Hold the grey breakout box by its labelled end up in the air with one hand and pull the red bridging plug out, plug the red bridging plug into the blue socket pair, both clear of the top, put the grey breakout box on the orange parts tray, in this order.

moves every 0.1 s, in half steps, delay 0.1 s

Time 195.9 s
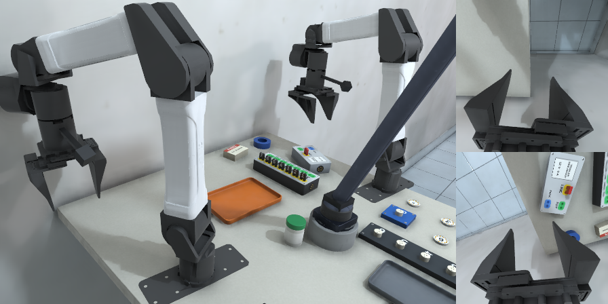C526 R578595503500600498418499442075 L434596380500600499419500441075

hold
R497502497506502502500
R492506494515506504500
R487508484524512509500
R481508472533518514500
R474504466542522518500
R469508465546526522500
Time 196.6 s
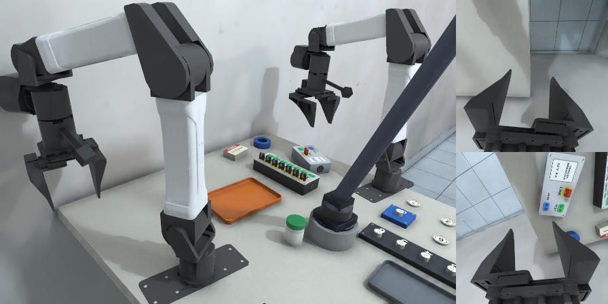C526 R577596499497600505417501445075 L434596380500600499419500441075

R467510468548530523500
R467512471550532525500
R466512472550536525500
R466514472550536527500
R466514472550538527500
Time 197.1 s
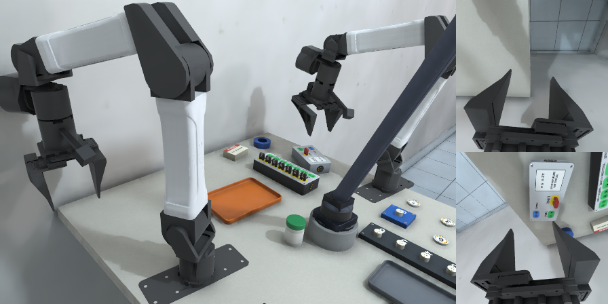C526 R572598489488595530411503454075 L434596380500600499419500441075

R469516472549540529500
R473524473545538526500
R483540471538534526500
R493552474529530518500
R501556483
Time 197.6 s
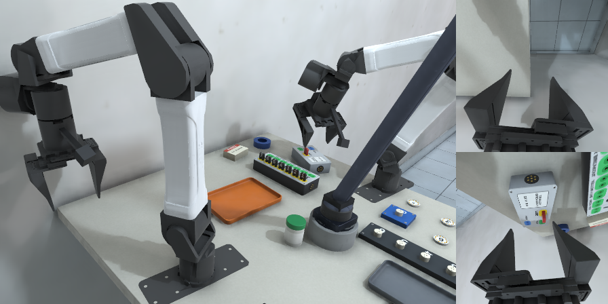C526 R568604479482584552406501466075 L434596380500600499419500441075

R501542493514520509500
R496524502511514509500
hold
R495508506
hold
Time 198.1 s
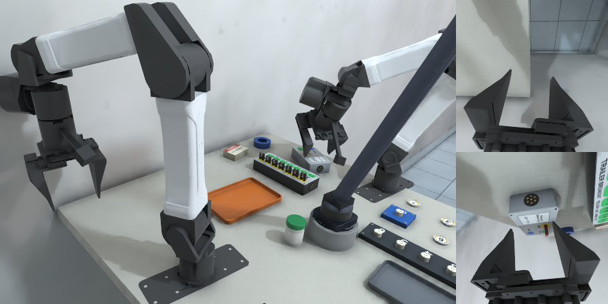C526 R569610476483580558404499473075 L434596380500600499419500441075

hold
R497502497504502501500
R492494488506502505500
R490490484
R494490488506504505500
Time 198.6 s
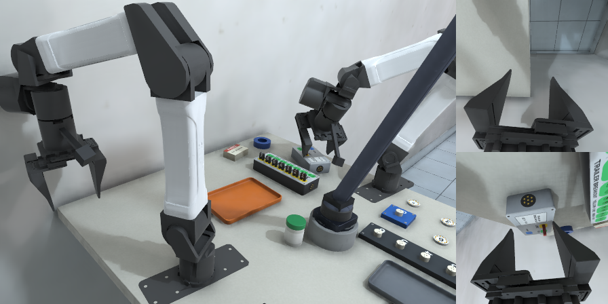C526 R567610475482579558404497473075 L434596380500600499419500441075

hold
hold
R499496504
R498518506
R496542505503502503500
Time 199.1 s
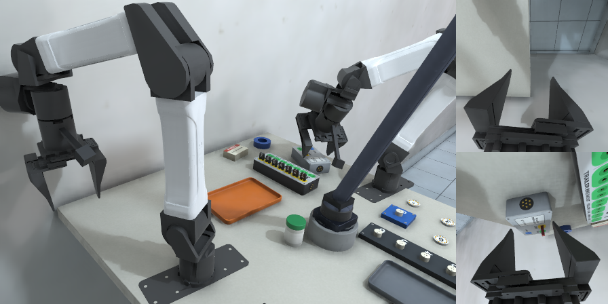C526 R567609474482578559403496475075 L434596380500600499419500441075

R497560503503502505500
R503566500
R497548500
hold
hold
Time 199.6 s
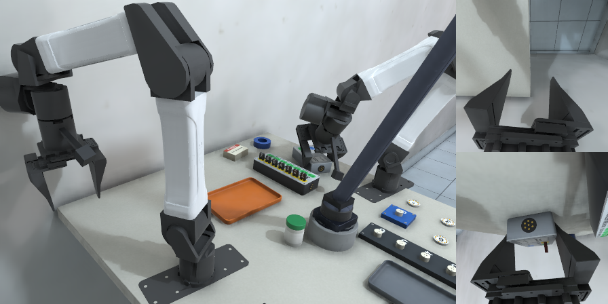C526 R569618473482578559403497475075 L434596380500600499419500441075

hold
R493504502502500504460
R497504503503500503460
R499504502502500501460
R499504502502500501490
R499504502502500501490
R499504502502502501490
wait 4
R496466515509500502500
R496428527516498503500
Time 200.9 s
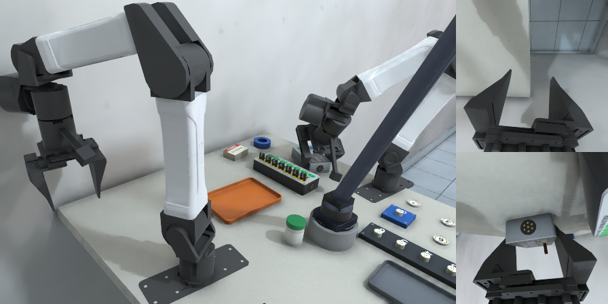C526 R567618473480578560403494475070 L434596380500600499419500441075

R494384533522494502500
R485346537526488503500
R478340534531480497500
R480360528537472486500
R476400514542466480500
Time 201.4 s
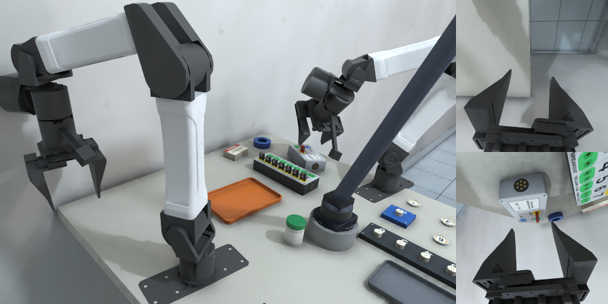C526 R563598477473571565405492470071 L434596380500600499419500441075

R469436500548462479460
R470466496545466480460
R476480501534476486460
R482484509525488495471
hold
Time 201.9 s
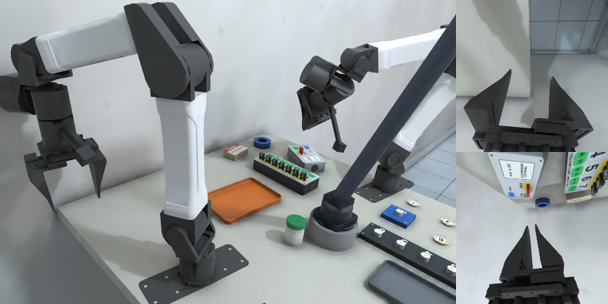C526 R558589476466560573413509452001 L434596380500600499419500441075

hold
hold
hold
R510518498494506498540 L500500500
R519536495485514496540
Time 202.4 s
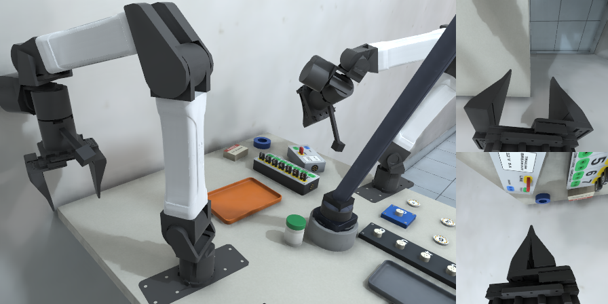C526 R557588477466557575413510452000 L434596380500600499419500441075

R528554491477522497540
R533568488470528496540
R528576487466532501535
R521578486462532505500
R520578485461534507500
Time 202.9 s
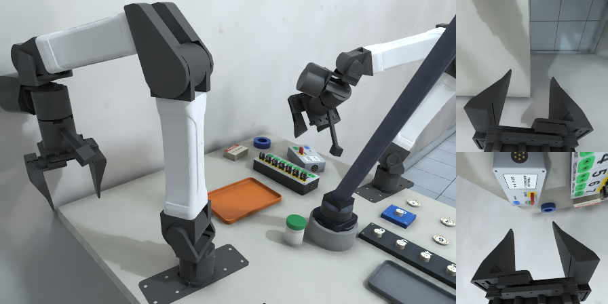C526 R560595477473565572408505461075 L434596380500600499419500441075

R520574485461532507500
R517566485464528507500
R513554484469524506500
R509540486
hold
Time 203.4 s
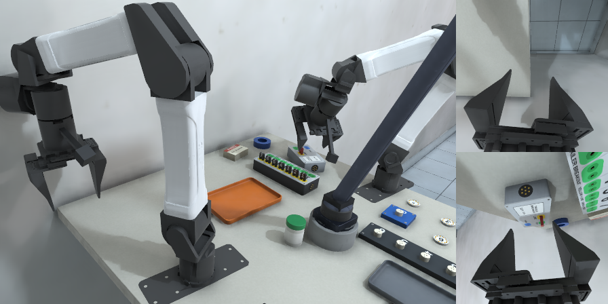C526 R564605476483576563403497477075 L434596380500600499419500441075

hold
hold
R496516489495496503500
R495522483495488503500
R497522482495486503500
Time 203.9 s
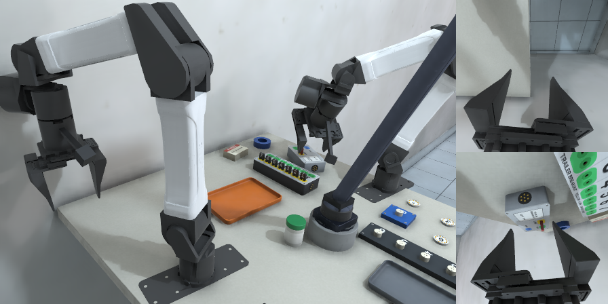C526 R564607475483578560402495479075 L434596380500600499419500441075

hold
hold
hold
R493502492497494503500
R493502492499494504500
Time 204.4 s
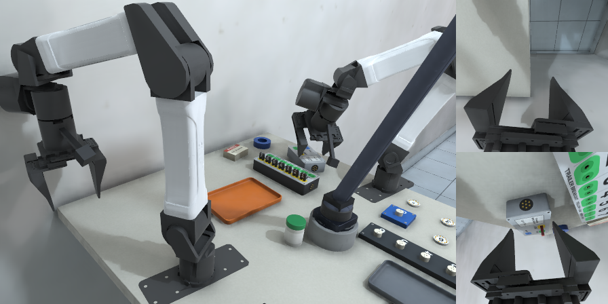C526 R564609474480579559403494475075 L434596380500600499419500441075

hold
R496502492497494503500
hold
hold
R512504504503500497500
R523502513505504494500
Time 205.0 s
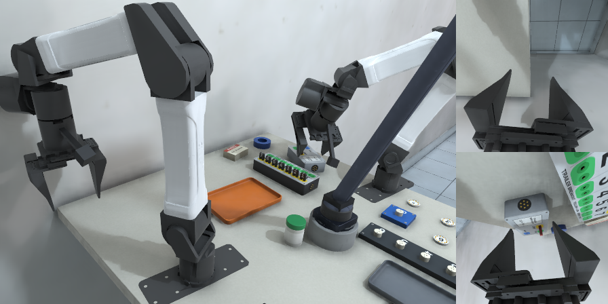C526 R563609473478578558404493474075 L434596380500600499419500441075

R526502516506504492500
hold
hold
hold
R510516510505502497500
R502530510504504501500
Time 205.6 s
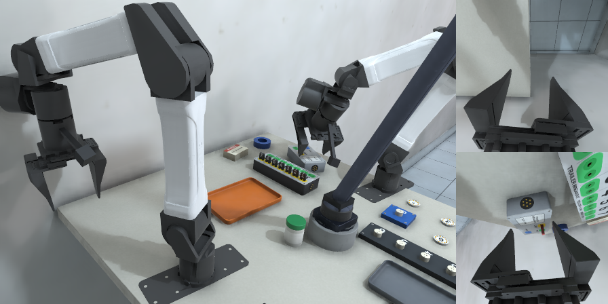C526 R564609474480578559403494475075 L434596380500600499419500441075

R501542511503506503500
R497548510
R504556508502508501500
R514562501
R528562497
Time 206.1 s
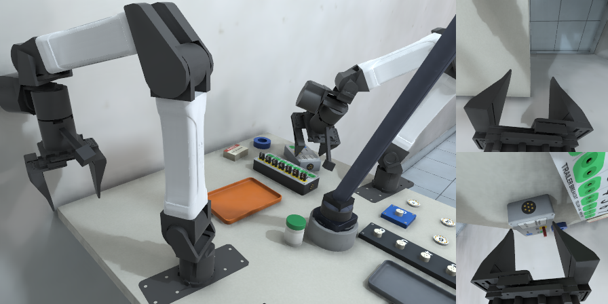C526 R561611476476575562403488477075 L434596380500600499419500441075

hold
hold
R554554490
hold
R553548489491496472500
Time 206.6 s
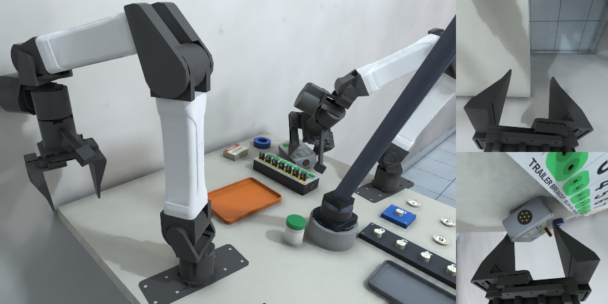C526 R558612477472571565404481480075 L434596380500600499419500441075

R537516489492496481500
R523484490493494487500
R528472487490492484500
R535468482486490479500
R532464482488490480500
R534472484489492478500
R533484485
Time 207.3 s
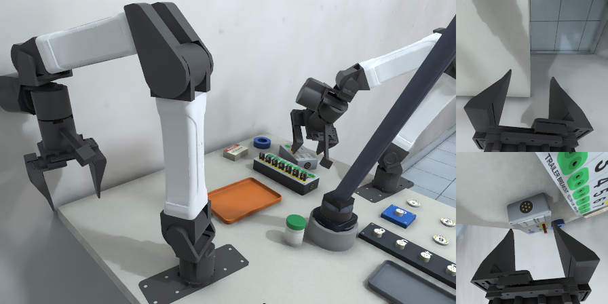C526 R560608476475575562404486478075 L434596380500600499419500441075

hold
hold
R509494495
R501490496
R493478499
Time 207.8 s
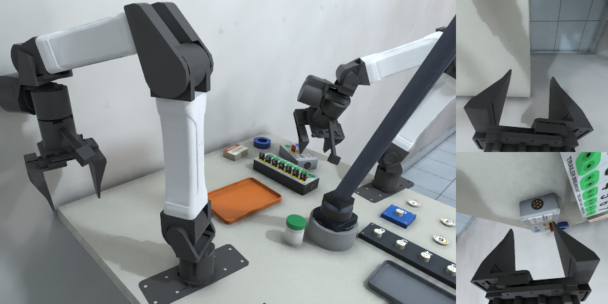C526 R565607475480578559403493476075 L434596380500600499419500441075

R485468503497494503500
R472476509497490503500
R466496511497488500500
R470520509497486497500
R473534504498486496500
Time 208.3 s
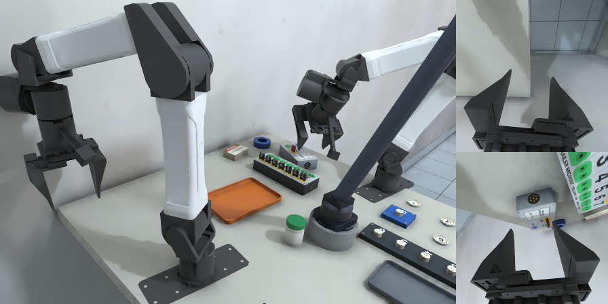C526 R563604476479578559404493475075 L434596380500600499419500441075

R479528501
R488524498
hold
hold
R495516503
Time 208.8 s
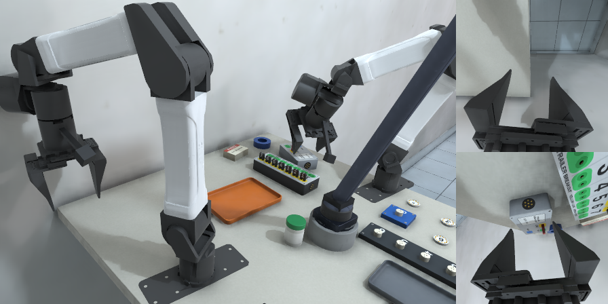C526 R560608477477578558405494470075 L434596380500600499419500441075

R495522506
hold
R497520503
hold
hold
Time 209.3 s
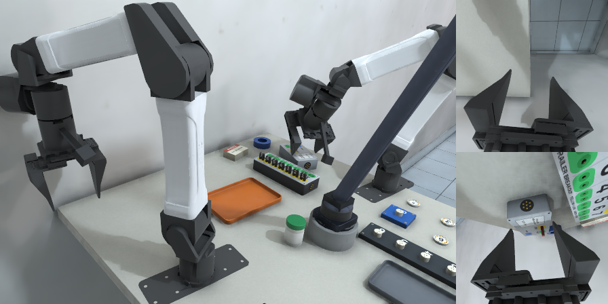C526 R559609478477578558405494469075 L434596380500600499419500441075

R502528501498498499500
R503544503501500498500
R505560507503500497500
R504562508
R498544509504502501500
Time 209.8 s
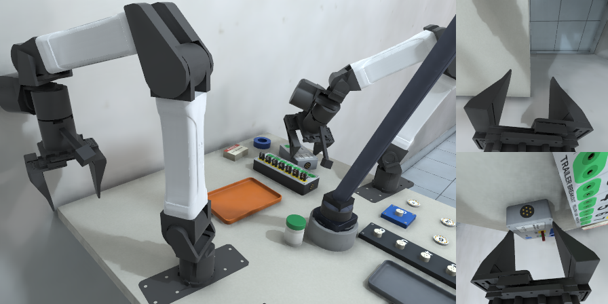C526 R560613477477578558405495469075 L434596380500600499419500441075

hold
hold
hold
R498504509504502501460
R502506507503502500460
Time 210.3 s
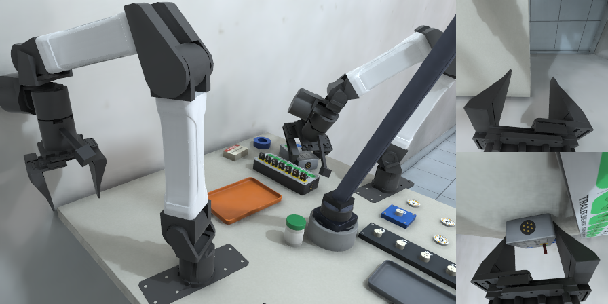C526 R559618478476578558405494469075 L434596380500600499419500441075

R502506507503500500460
R504506508503500500490
R502506507501500498490
R503506505501502498490
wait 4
R500464516510500500500
R496422527516498503500
R495380535522494502500
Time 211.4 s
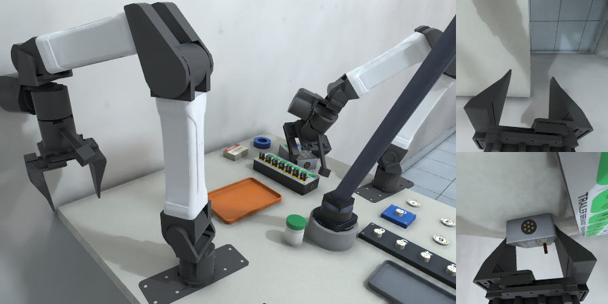C526 R559618478476577559405494469070 L434596380500600499419500441075

R489342540526490503500
R481332536533482501500
R483348525538474492500
R486398511542468483500
R481442498546466478500
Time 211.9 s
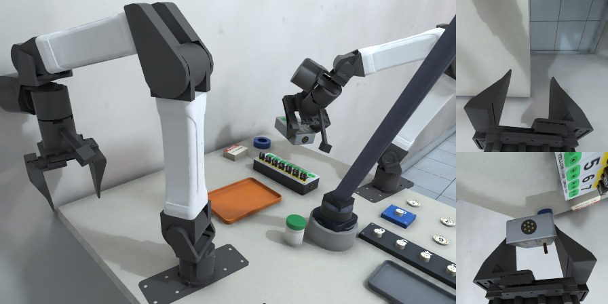C526 R555598482470571564407493463070 L434596380500600499419500441075

R475466493550464479500
R468472492552466483500 L505500504501500498497
R462472493553466489500 L532494521506496492500
R462472493553468492500 L564488542514490486496
R462468493555468493500 L595480567523484478500
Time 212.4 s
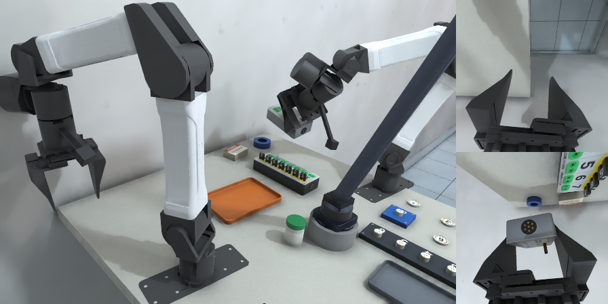C526 R551589478462560570418513444070 L434596380500600499419500441072

R461464491553468494500 L623472587531478474495
R458462489552468496500 L638464594536472468500
R454462486552468496500 L644462599540468466495
R454462484551468497500 L642462610543466466500
R454462481549468496500 L638462619548466467495
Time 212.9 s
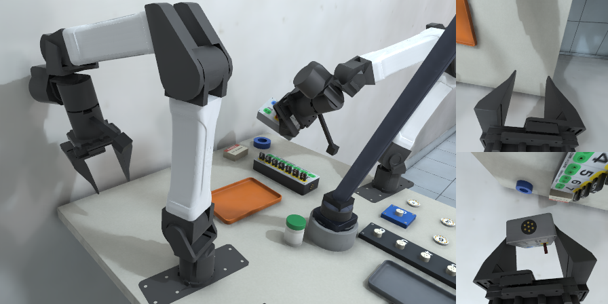C526 R545587474448543574436537433070 L450592393511598515425518437058

R453462482549468496500 L634462624548466467500
R451460481547468496500 L631464621547464464495
R448462476544464497500 L625464622546464462500
R446464469544460497500 L624462623544464461496
R444464465542456496500 L623456625544464461500
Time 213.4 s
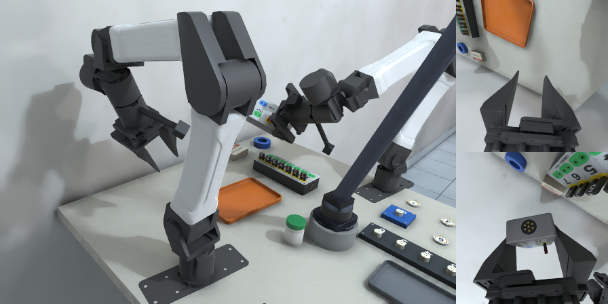C526 R539584470434529570454558433070 L475587411524588540439546436048

R442468461542454496500 L621450627546462460495
R442466461542454498500 L616450627546460462500
R445464460541456500500 L612450629546458462495
R452464464537460502500 L608446631544456461500
R460464467532466502500 L601444633543456463500
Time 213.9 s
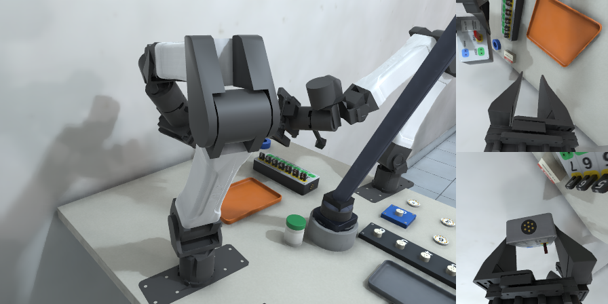C526 R531581465421518558474576440070 L500582429533571562458570443034

L581446625538456466500
R479474481 L560450610534460471500
L530460586526466477500
L508474560517472485497
L495486537510480490500
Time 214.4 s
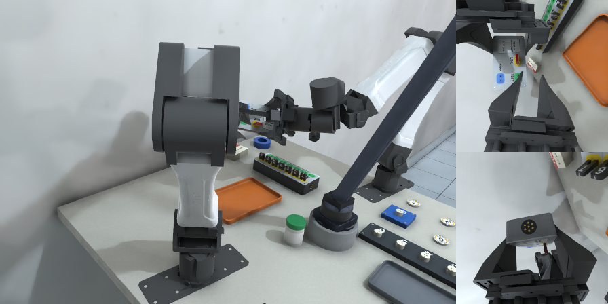C526 R527578462414512549482584448070 L518576445534553578479585452034

hold
hold
hold
hold
L500510503498498499500
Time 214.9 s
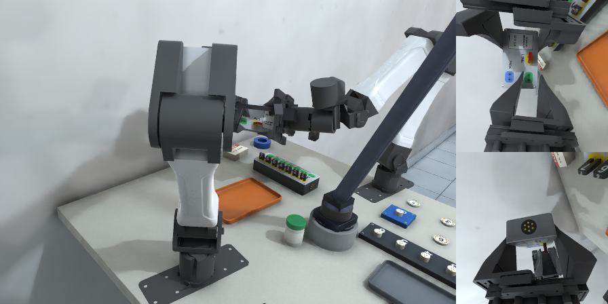C526 R527577462414512549483584449070 L518573449529548583485588455031

L500510503
L503508503498498499500
L512502504502492494500
L525498507504488488500
L537504512505484484500
L543510517504480480500
L537508527505480481500
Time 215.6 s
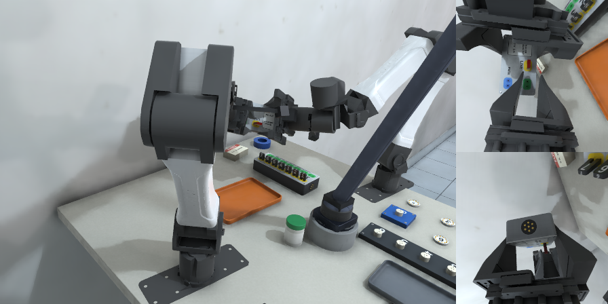C526 R527577462414512549483584449070 L522574449529547583489588454031

L529508534
L514506534
hold
hold
hold
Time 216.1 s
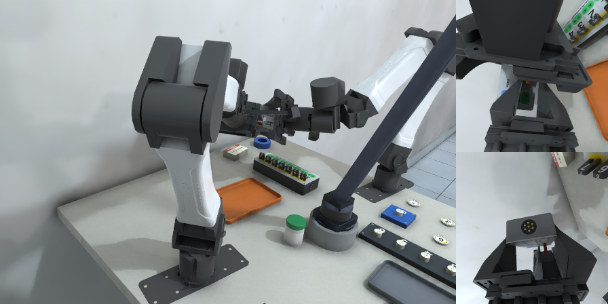C526 R527577462414512549483584449070 L527575453527544586498589455031

L501504506501496498469
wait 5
R504494508502504504500 L510500498501502496500
R514496524503514503500 L518492491502508494500
R524498540506522499500 L525482485503512493500
R533500552507530498500 L532474480506518492500
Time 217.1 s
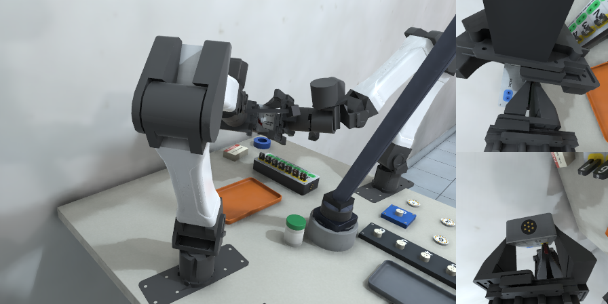C526 R527578462414512549483584449070 L527574453526542587499590456005

R541504561511536496500 L536470475506524489500
R547508569512540494500 L541468471506530487500
R547508569513542493500 L545470472505522491500
L547474474504516495500
R547508566513540493500 L544474471505524491500
L538472469504532485500
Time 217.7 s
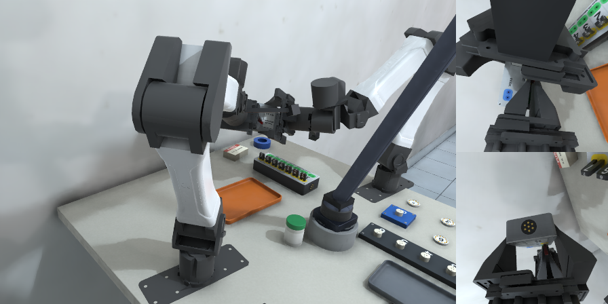C526 R528578464415513552482584450070 L528573453528541587500591457005

R535504549 L525478479502520491500
L514486489500502500500
R511498514504510498500 L513486490501506498500
R510500513 L503484490503512493500
L496482492503510493500
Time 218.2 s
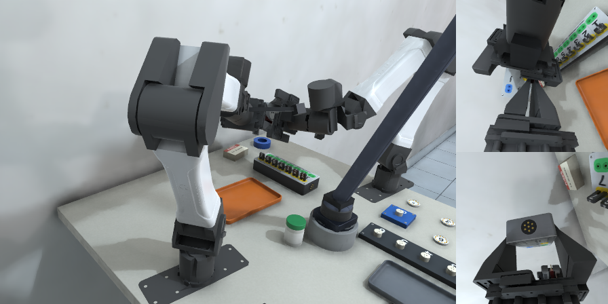C526 R532579471424512563478587456070 L533572450537539584499591458005

L501484493503504497500
L508486493
hold
hold
hold
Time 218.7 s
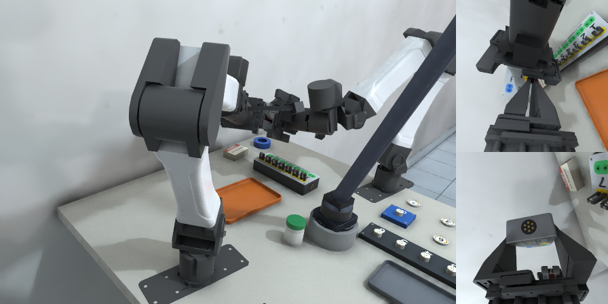C526 R533579471424512564477587456070 L533571449540539583499591458005

R505490507500506503500 L487482513503502503500
R502484504499504507500 L472476529505504504500
R500482503 L458466546506506505500
L455460556508508506500
L461464551507510508500
L472472541505512507500
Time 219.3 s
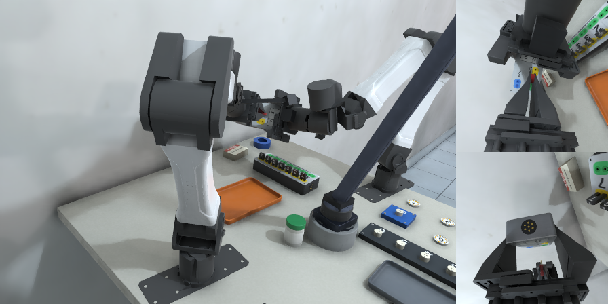C526 R533579471424512564478587457070 L527567455539537584499592460005

L484482526503512505500
L496492512
hold
hold
R502480504502504504500 L501502506497502497500
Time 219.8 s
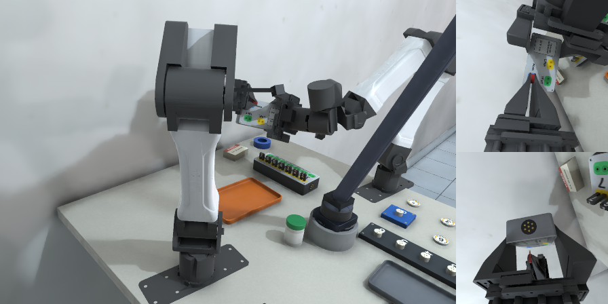C526 R533579471424512564478587457070 L523564461540536584495593463005

R502478504506502502500 L497506510495496496500
R502478504507502501500 L497506513495496493500
R502478504507502501500 L497506510495494493500
L497502510
R502480504
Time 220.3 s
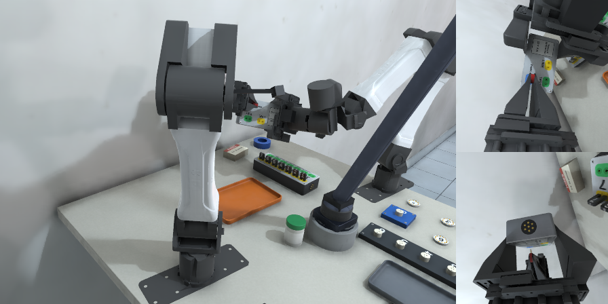C526 R533579471424512564479589459070 L523565461541537583496592461005

hold
hold
R502480504502502504500 L492496509498492496500
R500478503503502503500 L491492511498490493500
L491492511498488493500
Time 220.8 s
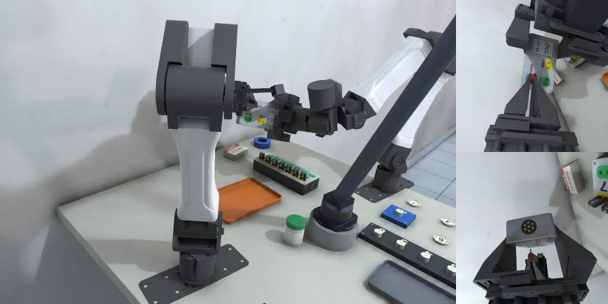C526 R533578471424512564481590460070 L523565461541537584498592460005

hold
hold
hold
R498480493494502511500 L499494502505500504500
R496484486489500517500 L500496500507504511500
R494482482486498517500 L496498502
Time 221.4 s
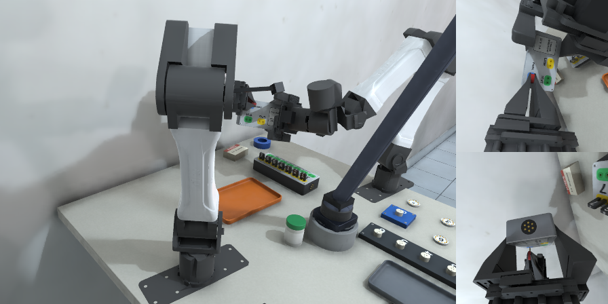C526 R533579471424513564482590461070 L522565462538537584501591459005

R491480480488496518500 L491500505506500512500
R488478480489494517500 L487502510505496509500
R486476479490492515500 L484502513504492508500
R486476479 L484502513502492507500
hold
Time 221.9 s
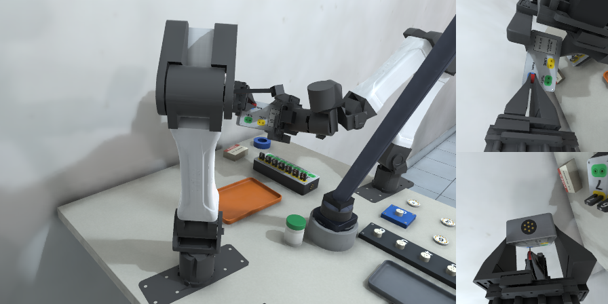C526 R533579470424513563480588458070 L522565462538537584497592461005

hold
R492478491497498510500 L491498508503496503500
R499480502499502507500 L497494503501500498500
R505478507503506505500 L503490500499502494500
R510476510507510503500 L505488497499502489500
R510474510 L505488497497502487500
hold
R505476507
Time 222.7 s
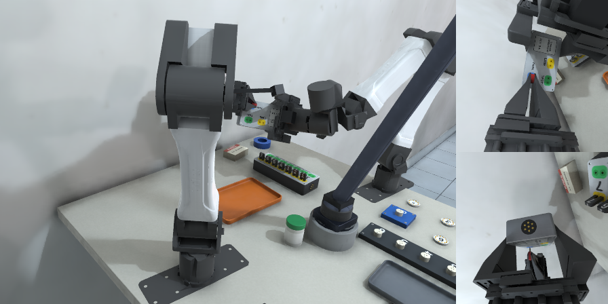C526 R533579470425513564480589459070 L523565462540537584498592460005

hold
R500480503 L500494500501500498500
R494484498493500512500 L497496500503502505500
R491490492487496516500 L497500500508504512500
R489492491 L496500499509506515500
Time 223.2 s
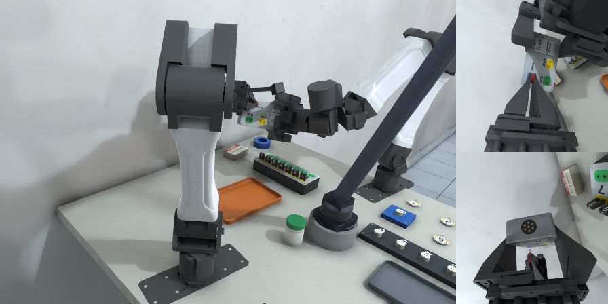C526 R534579471425513565480590460070 L523565461541537584500592460005

L496500499508504512500
hold
R494488495492498509500
hold
hold
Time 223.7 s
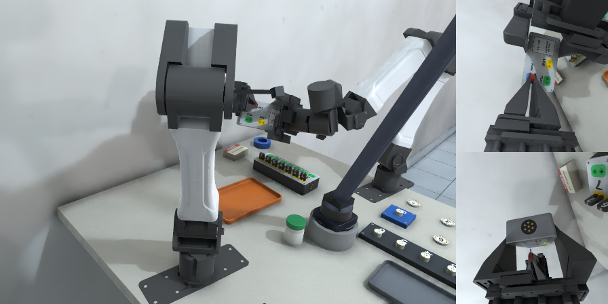C526 R533579470424513564478588457070 L523565461541537584494592462005

R493486497494498511500 L495496503505498504500
R491486495493498512500 L492498507503498505500
hold
L492498507503496505500
R493486497494498511500
hold
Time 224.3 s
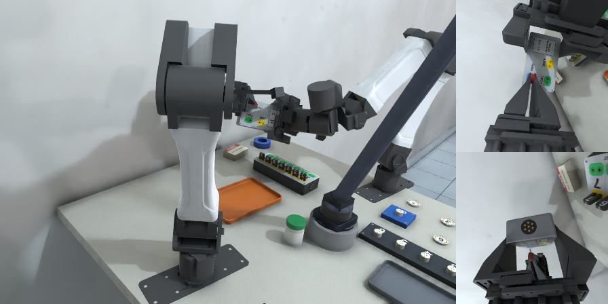C526 R533580470424513564478587456070 L523566461540537584493592462005

R494486495 L493496505505498504500
R496486492493500512500 L495498503505500507500
R497486487491500514500 L493500502507500511500
R496484486490498515500 L491502505507498511500
R494484485491496514500 L487504510504496511500
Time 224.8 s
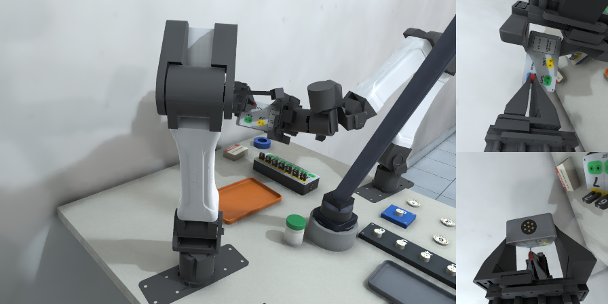C526 R533580469424513563478586455070 L522566461539537584492593463005

R493480484491494514500 L482506513502492510500
R491478480 L477508515502490510500
R491476480493492512500
hold
L477506515501488506500
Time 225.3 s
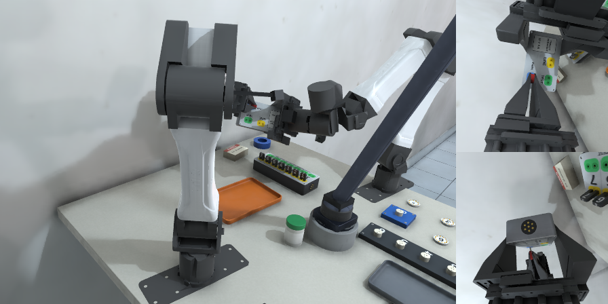C526 R532580469423513563476585453070 L522566461539537584489593464005

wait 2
R495478493497498510500 L488500508500494503500
R500480503498502509500 L497496503501498498500
R504480508499508507500 L503492500499502494500
R507478511501510508500 L507488498497502487500
R507478511 L507488498
L505488497
R505478507 L504490498
hold
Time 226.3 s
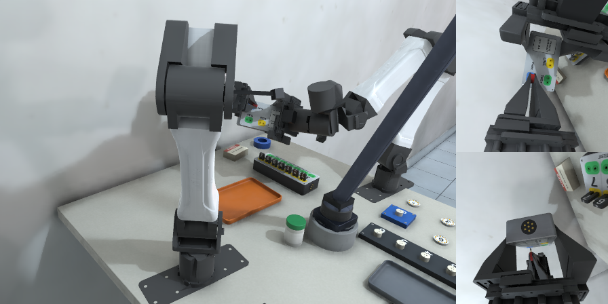C526 R533580470425513564476586454070 L523566461541537584492593463005

hold
R502480504502504507500 L502494501500498497500
R500480503502502504500 L503494503501496498500
R500480503503502503500
hold
hold
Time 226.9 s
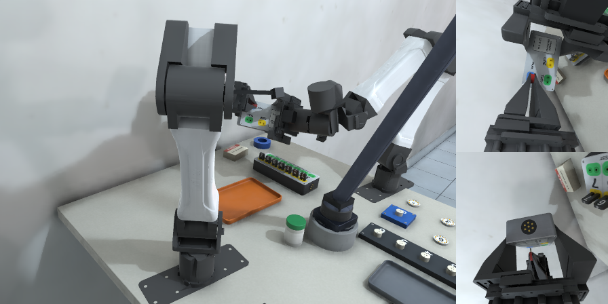C526 R533580470425513564477586455070 L523565461540537584493592463005

hold
R500480503502502504500 L504494501502498501500
R500480503503502503500 L507496501
hold
hold
R500482503 L502494501
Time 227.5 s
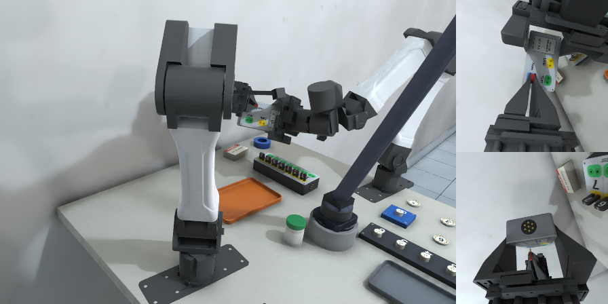C526 R533580470425514564478587456070 L524566461540537584493592463005

hold
L502494501502500501500
R500482503499504507500 L503494500503500503500
L503494500505502504500
R500484503
hold
hold
L505494497503504503500
L507494495504506501500
R502482504
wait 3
R499486494493502512500 L503496497505504504500
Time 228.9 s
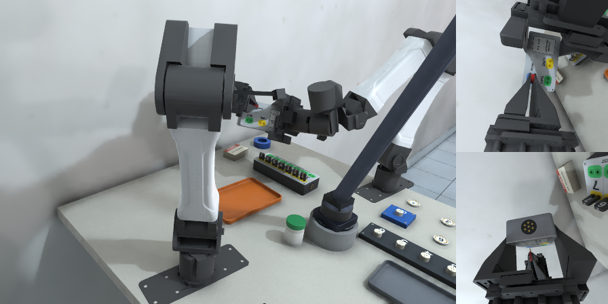C526 R533580470425514565478587456070 L524566461540537584491593463005

R496488486486500517500 L500498500505504507500
R494486482485498519500 L496500502505500507500
R492484481 L492502504504498508500
R491482482490496515500 L489504507502494507500
R491480482493494512500 L485506509502492507500
R490478484
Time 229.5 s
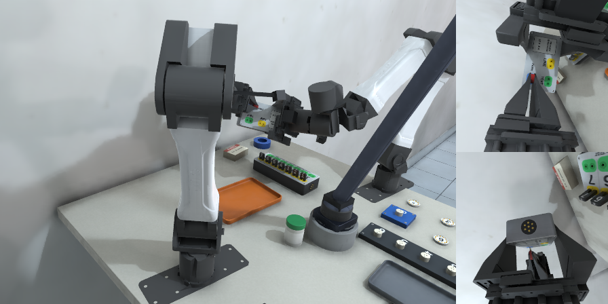C526 R533580468424514563476585453070 L524566461540537584489593464005

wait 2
R488474483496492512500 L475512518498486506500
R487470482496490512500 L463518527495480503500
R484468479496488512500 L456520532493474499500
R482468478 L454520535491470495500
R480468476494488513500 L452520533489474504500
R482466475 L454520532489478514500
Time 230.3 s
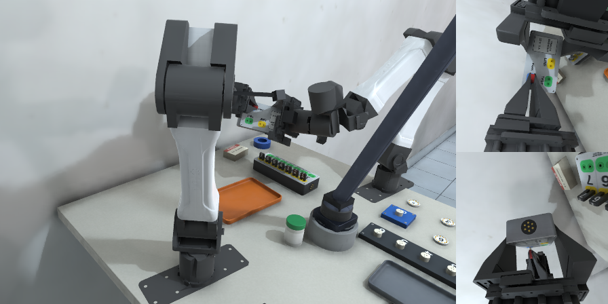C526 R533580468423513563476585452070 L523567462539538584491592462005

R477464471493484515500 L450520534492474509500
R474462466492482517500 L448520535497468503500
R472460462492480517500 L445522536497470510500
R470460458490478515500 L444524537494474521500
R468458456 L443522539497472513500
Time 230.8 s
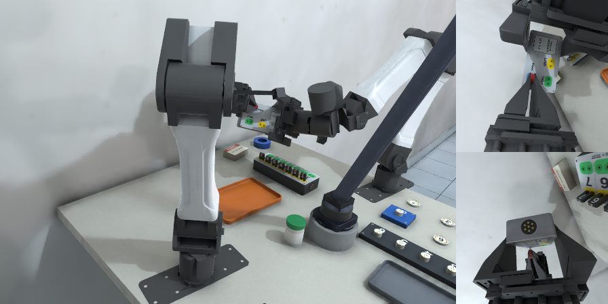C526 R533581468423514563477585453070 L523567462539541583492591459005

L443518539502468504500
R468456456491478518500 L443518539501472511500
R468454456 L442520540498476522500
L442518540501472514500
L440516539505468504500
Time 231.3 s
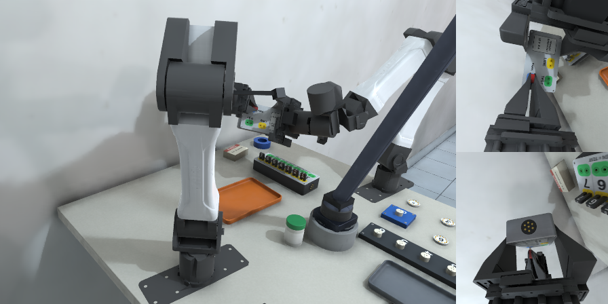C526 R533581468423515562478585452070 L523568462539542582492590457005

R467454455491476518500 L440516539501472511500
R468452454 L439518538498476522500
L439516538501472514500
L437516539506468502500
L437516539505468504500
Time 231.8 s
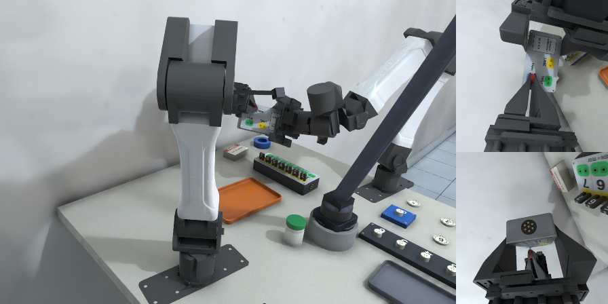C526 R533581468423515562477585452070 L523568462539543582491590457005

R468452454 L437518539502472510500
R468450454491476521500 L437516539501472514500
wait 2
R468450454 L438516542505464509500
L438516542508458506500
L436520544505462517500
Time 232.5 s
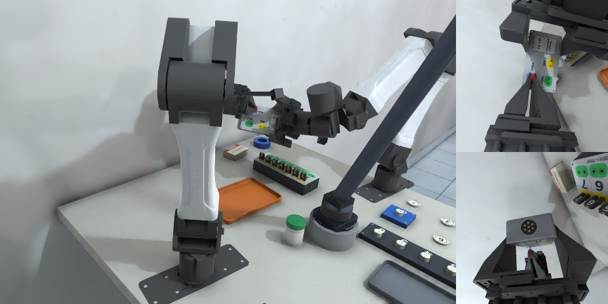C526 R533582468423515562479585452070 L523569462540542582493590457005

R467450452 L435520542500466528500
L435518542502464520500
L438514542505460509500
L438516542502464517500
L438516542500468526500
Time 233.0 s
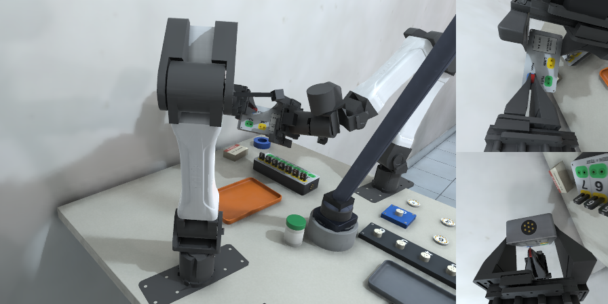C526 R533582468423515562479585452070 L523569462539541582493590458005

L439516541503466518500
L439512541507460508500
L439514541505462509500
L439516541503464515500
L439516541
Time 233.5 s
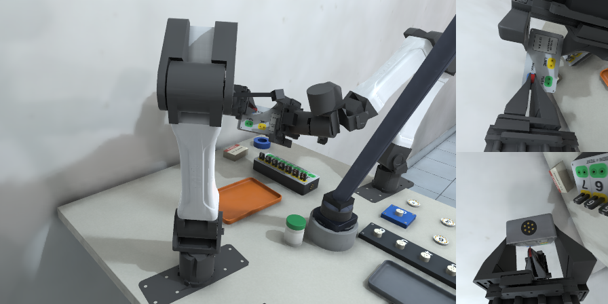C526 R533582468423515562479585452070 L523569463538541583494591458005

L439516541502468520500
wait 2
R475462467492484517500 L459510529501476511500
R485472480496490512500 L476506520501486506500
R492478491497498510500 L490500510500494503500
R498480499498502509500 L499494504502498501511
R497480500500502510500 L500494503503500500500
R496480499500502510500 L500494503
hold
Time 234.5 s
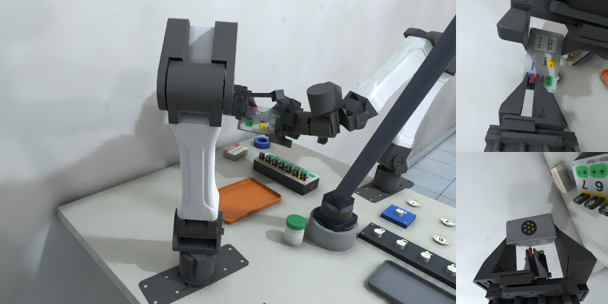C526 R533582468424516563479585452070 L523569463539541583494591458016

hold
hold
hold
R498484499 L499496504502498501518
hold
hold
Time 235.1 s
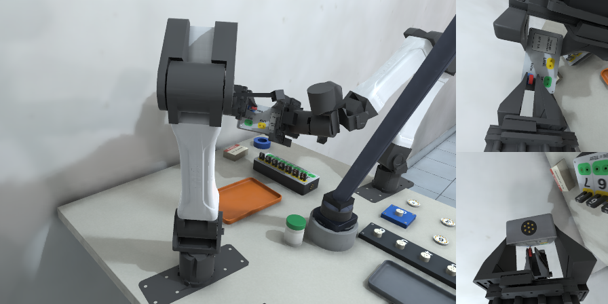C526 R533581468424516563478585453070 L523569463539541583494591459028

hold
R496482499495498509500 L492484494501496498500
R490476502488494508500 L485466477498494496500
R485472503482484506500 L473458463504496498507
R477468502475474505500 L464462455513500503500
R470464499472466503500 L456474459525508510510
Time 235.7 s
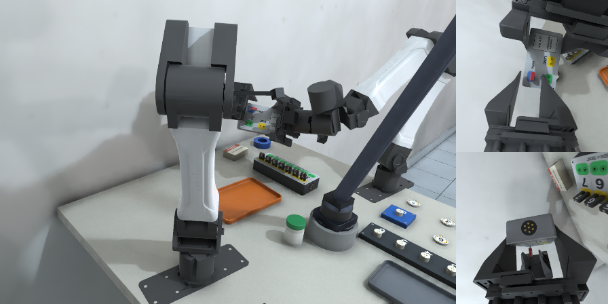C526 R533581469422517560480584450070 L521566460538540584495591459041

R464464491469458500500 L459494464530516517500
R463470483468450495500 L463510470535524523507
R462474480468446492500 L465502474543530527500
R463478475469442490500 L469490475549534529507
R461484469469438488500 L473488476552536532500
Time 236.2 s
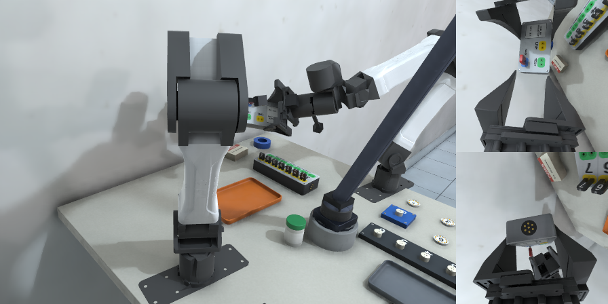C526 R529577471413527541493576435070 L511566456539531587485595473064

R459488464469436488500 L483494473552536532505
R460488460469436488500 L490506474549536532500
R461488459469436488500 L496516476546536532504
R463490457469436488500 L501524480543534532500
R469488459469440490500 L502526481540530530500
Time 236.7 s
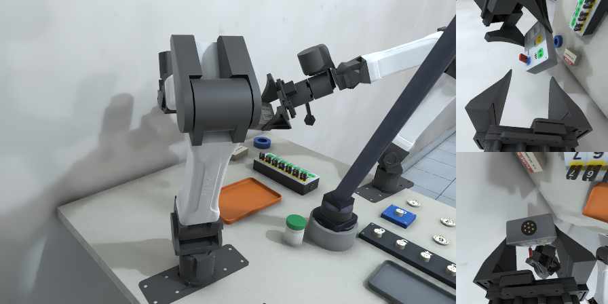C526 R524578470408539509519563425070 L507566452549517586468595500073

R475484461472446493500 L504524483534526528500
R482480465480456496500 L504518485526520521500
R487478469
L502506494
hold
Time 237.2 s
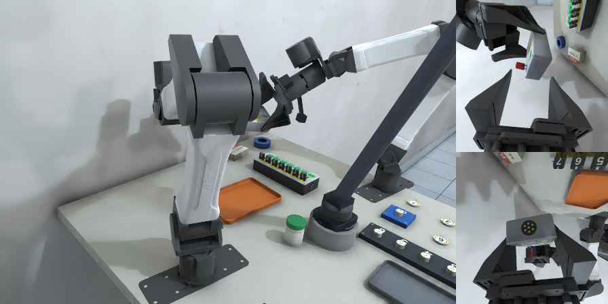C526 R521579467412545483541550423070 L507569450557510582458589518073

R489476491499490507500 L500510497505504504500
R488474496
hold
L507504503503506500500
L523490513507512498500
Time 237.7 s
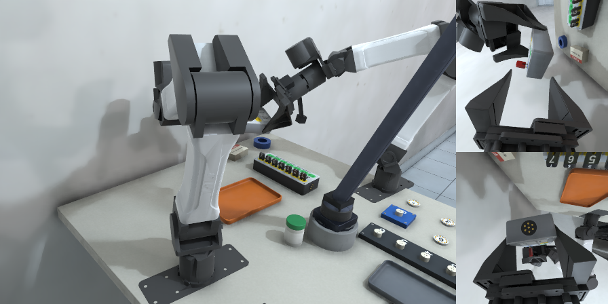C526 R521580465414546479544548424070 L507569450558509581457588521073

L535484530510514498500
L542482550
L542478560
L537480563511500499500
L526482554
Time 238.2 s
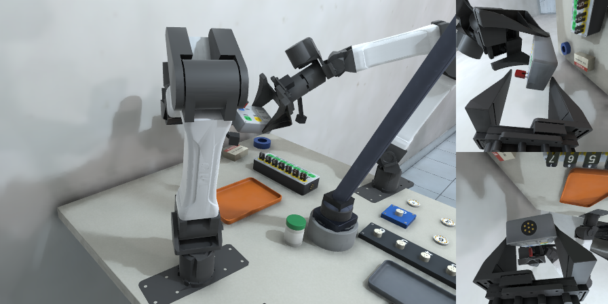C526 R521580465414546479544548424070 L514570455564508576460588525073

L514486540
hold
L499482520
L499482514506496499460
L500486513506498499460
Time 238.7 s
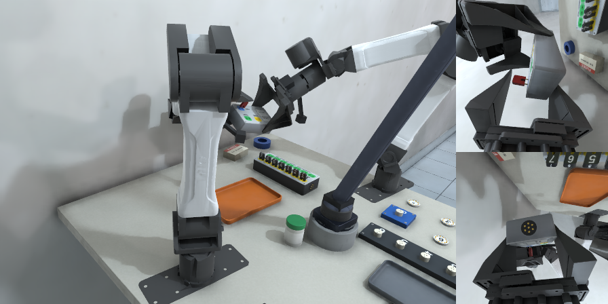C526 R521580465414546479544548424070 L516570460563506577460588525073

L501486511504500498460
L502486510506500499460
L502486510507502501460
L504486508507502501460
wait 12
L502486507
hold
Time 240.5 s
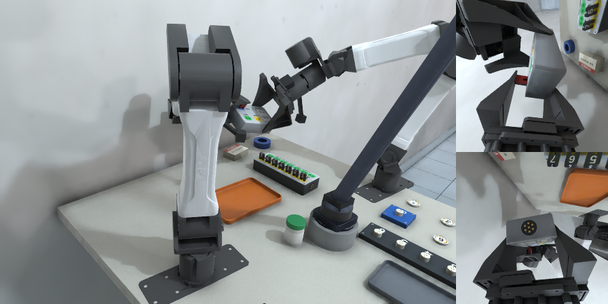C526 R521579465414546479544549425070 L516570460562506578460588524054

hold
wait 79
L503488505506502502521
R490474500 L502490504504500501500
R492472501500498510500 L502492501503500500500
hold
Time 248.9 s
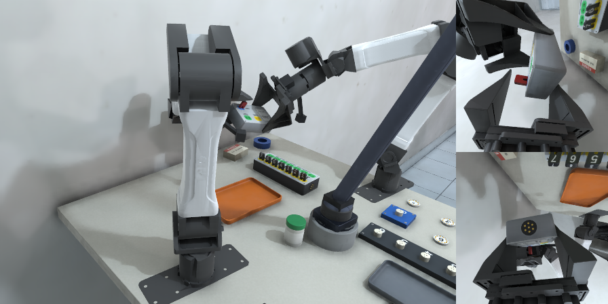C526 R521579465414546479544549425070 L516569460562506578460588525075

L500494497
L488496477500502500500
L472500455499502502500
L455500425
R488472498501500508500 L439502407496500505500
R486478486500500500500 L427498415493492512500
R481484469498504490500 L420498433488482518500
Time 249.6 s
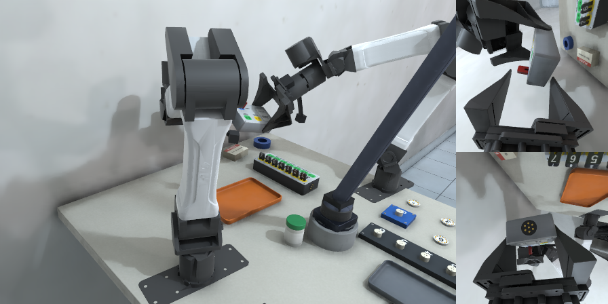C526 R521579465413546479544549425070 L509568454560506580459588524075

R476496450496506476500 L418506446481474523500
R472506433495508465500 L414516454474468525500
R474520425495510455500 L413524458470466527500
R480532422496512448500 L413534461466464529500
R486538425497514446500 L412542460465462528500
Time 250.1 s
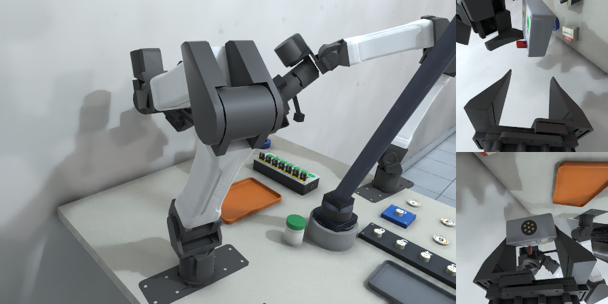C526 R517580455421557476552541425070 L492566445544517588445582511075

R492540427497516443500 L412546457465460528500
R495540429498516442500 L409548457465460528500
R497538428498514442500 L410544458463462527500
R499540422495512442500 L421536464467466525500
R505548417492508442500 L434526470472472521500
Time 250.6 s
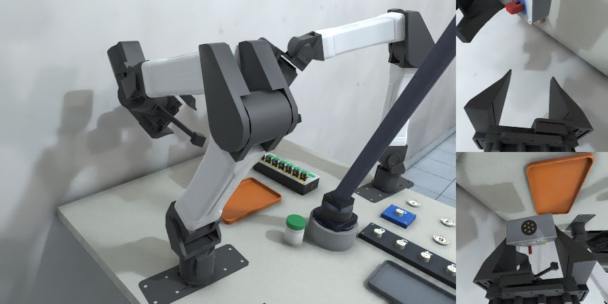C526 R512588439442578477559521422070 L476573440519538590434573483075

R510564434492506452500 L455522479
R512578453 L471518485
R514566476
R509540486496504489500 L487504494493496505500
hold
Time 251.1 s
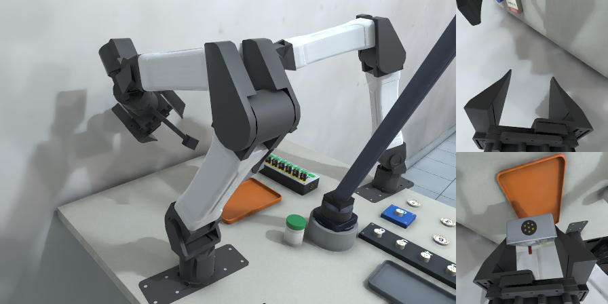C526 R512599429463590476561503421070 L469576436505549587431565468075

L491498498
R493510489496500502509
R491522485502494504500
R493538484506490505500
R495552481508488506500
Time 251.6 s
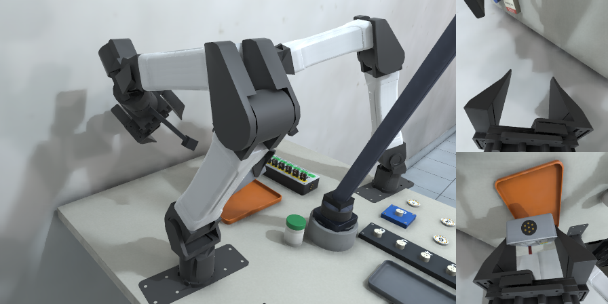C526 R513601428465591476560502420070 L469577436505550587431564467075

R495562483
R493566497505494504500
R490564510501498506500
R490562512498500506500
R495562509496498505500
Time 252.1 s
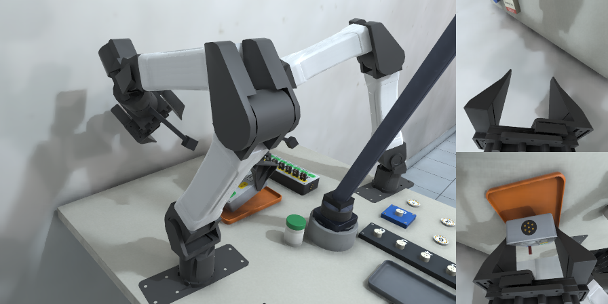C526 R515610427466591477563504422070 L469577436505550587431564467075

R501562508
R502558507496498502500
R499546504
hold
R502534504
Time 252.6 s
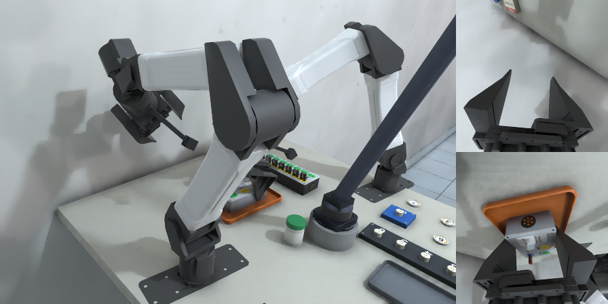C526 R515617428464590475563504423070 L469577436505550587431564467075

hold
hold
R500516503500500500500
R499504502500500500510
R497500500
R499502502500502500500
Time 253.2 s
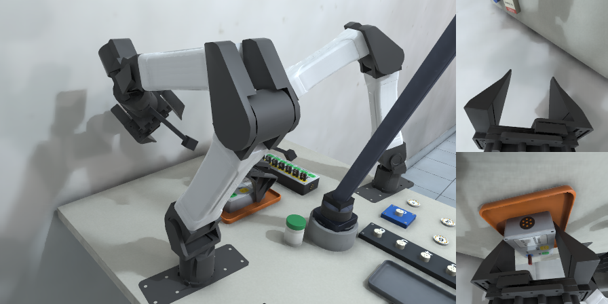C526 R514617427463589475563504423075 L469577436505550587431564467075

R499502502
R499498502
R497472503499500502500
R497442503497498503500
R497414503
R496390502497500503500
R499376520499510504500
R509376543503522500500
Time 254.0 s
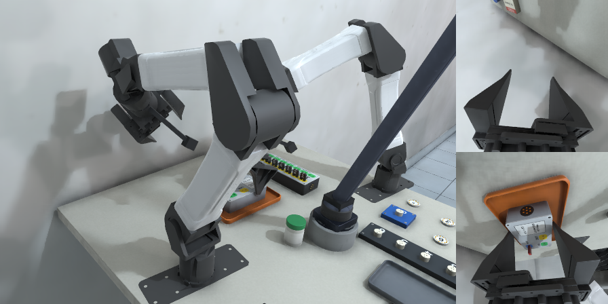C526 R513609428463589475563504423075 L469577436505550587431564467075

R524390576503534493500
R535404603504542488500
R537422607504542485500
R535438590503536487500
R530456558
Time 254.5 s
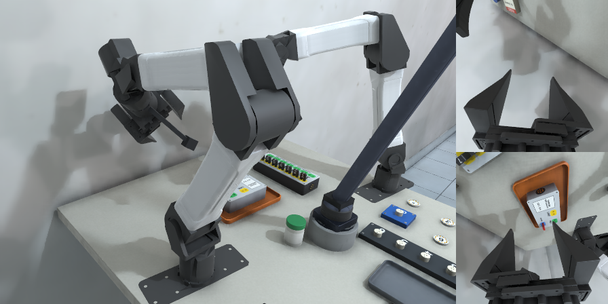C526 R514592440461590482549504413075 L469577436505550587431564467075

R523470529
hold
hold
hold
hold
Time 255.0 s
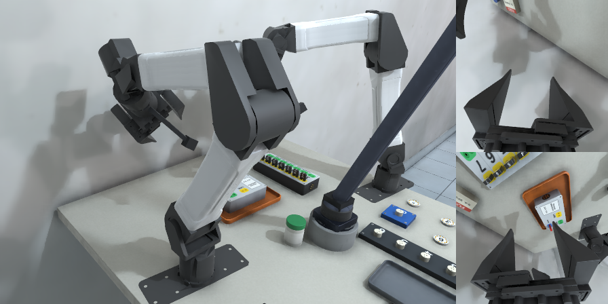C526 R517590445464592485543502410075 L469577436505550587431564467075

hold
hold
hold
hold
hold
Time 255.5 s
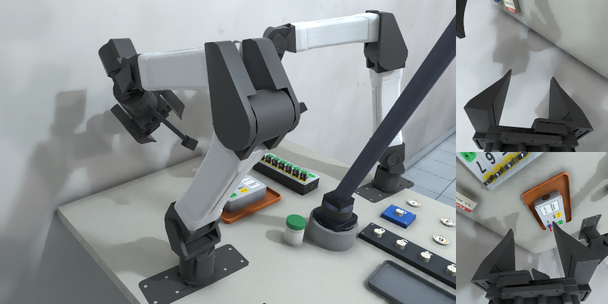C526 R518590445465592485543502410075 L469577436505550587431564467075

hold
hold
hold
hold
hold
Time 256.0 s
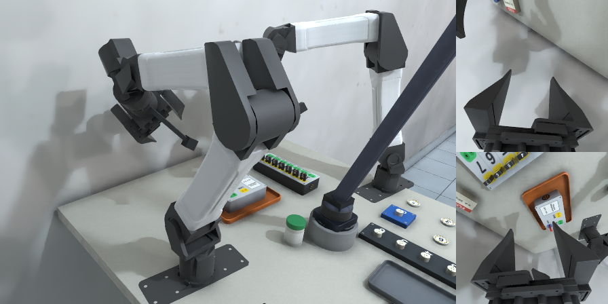C526 R518590445465592485543502410075 L469577436505550587431564467075

done
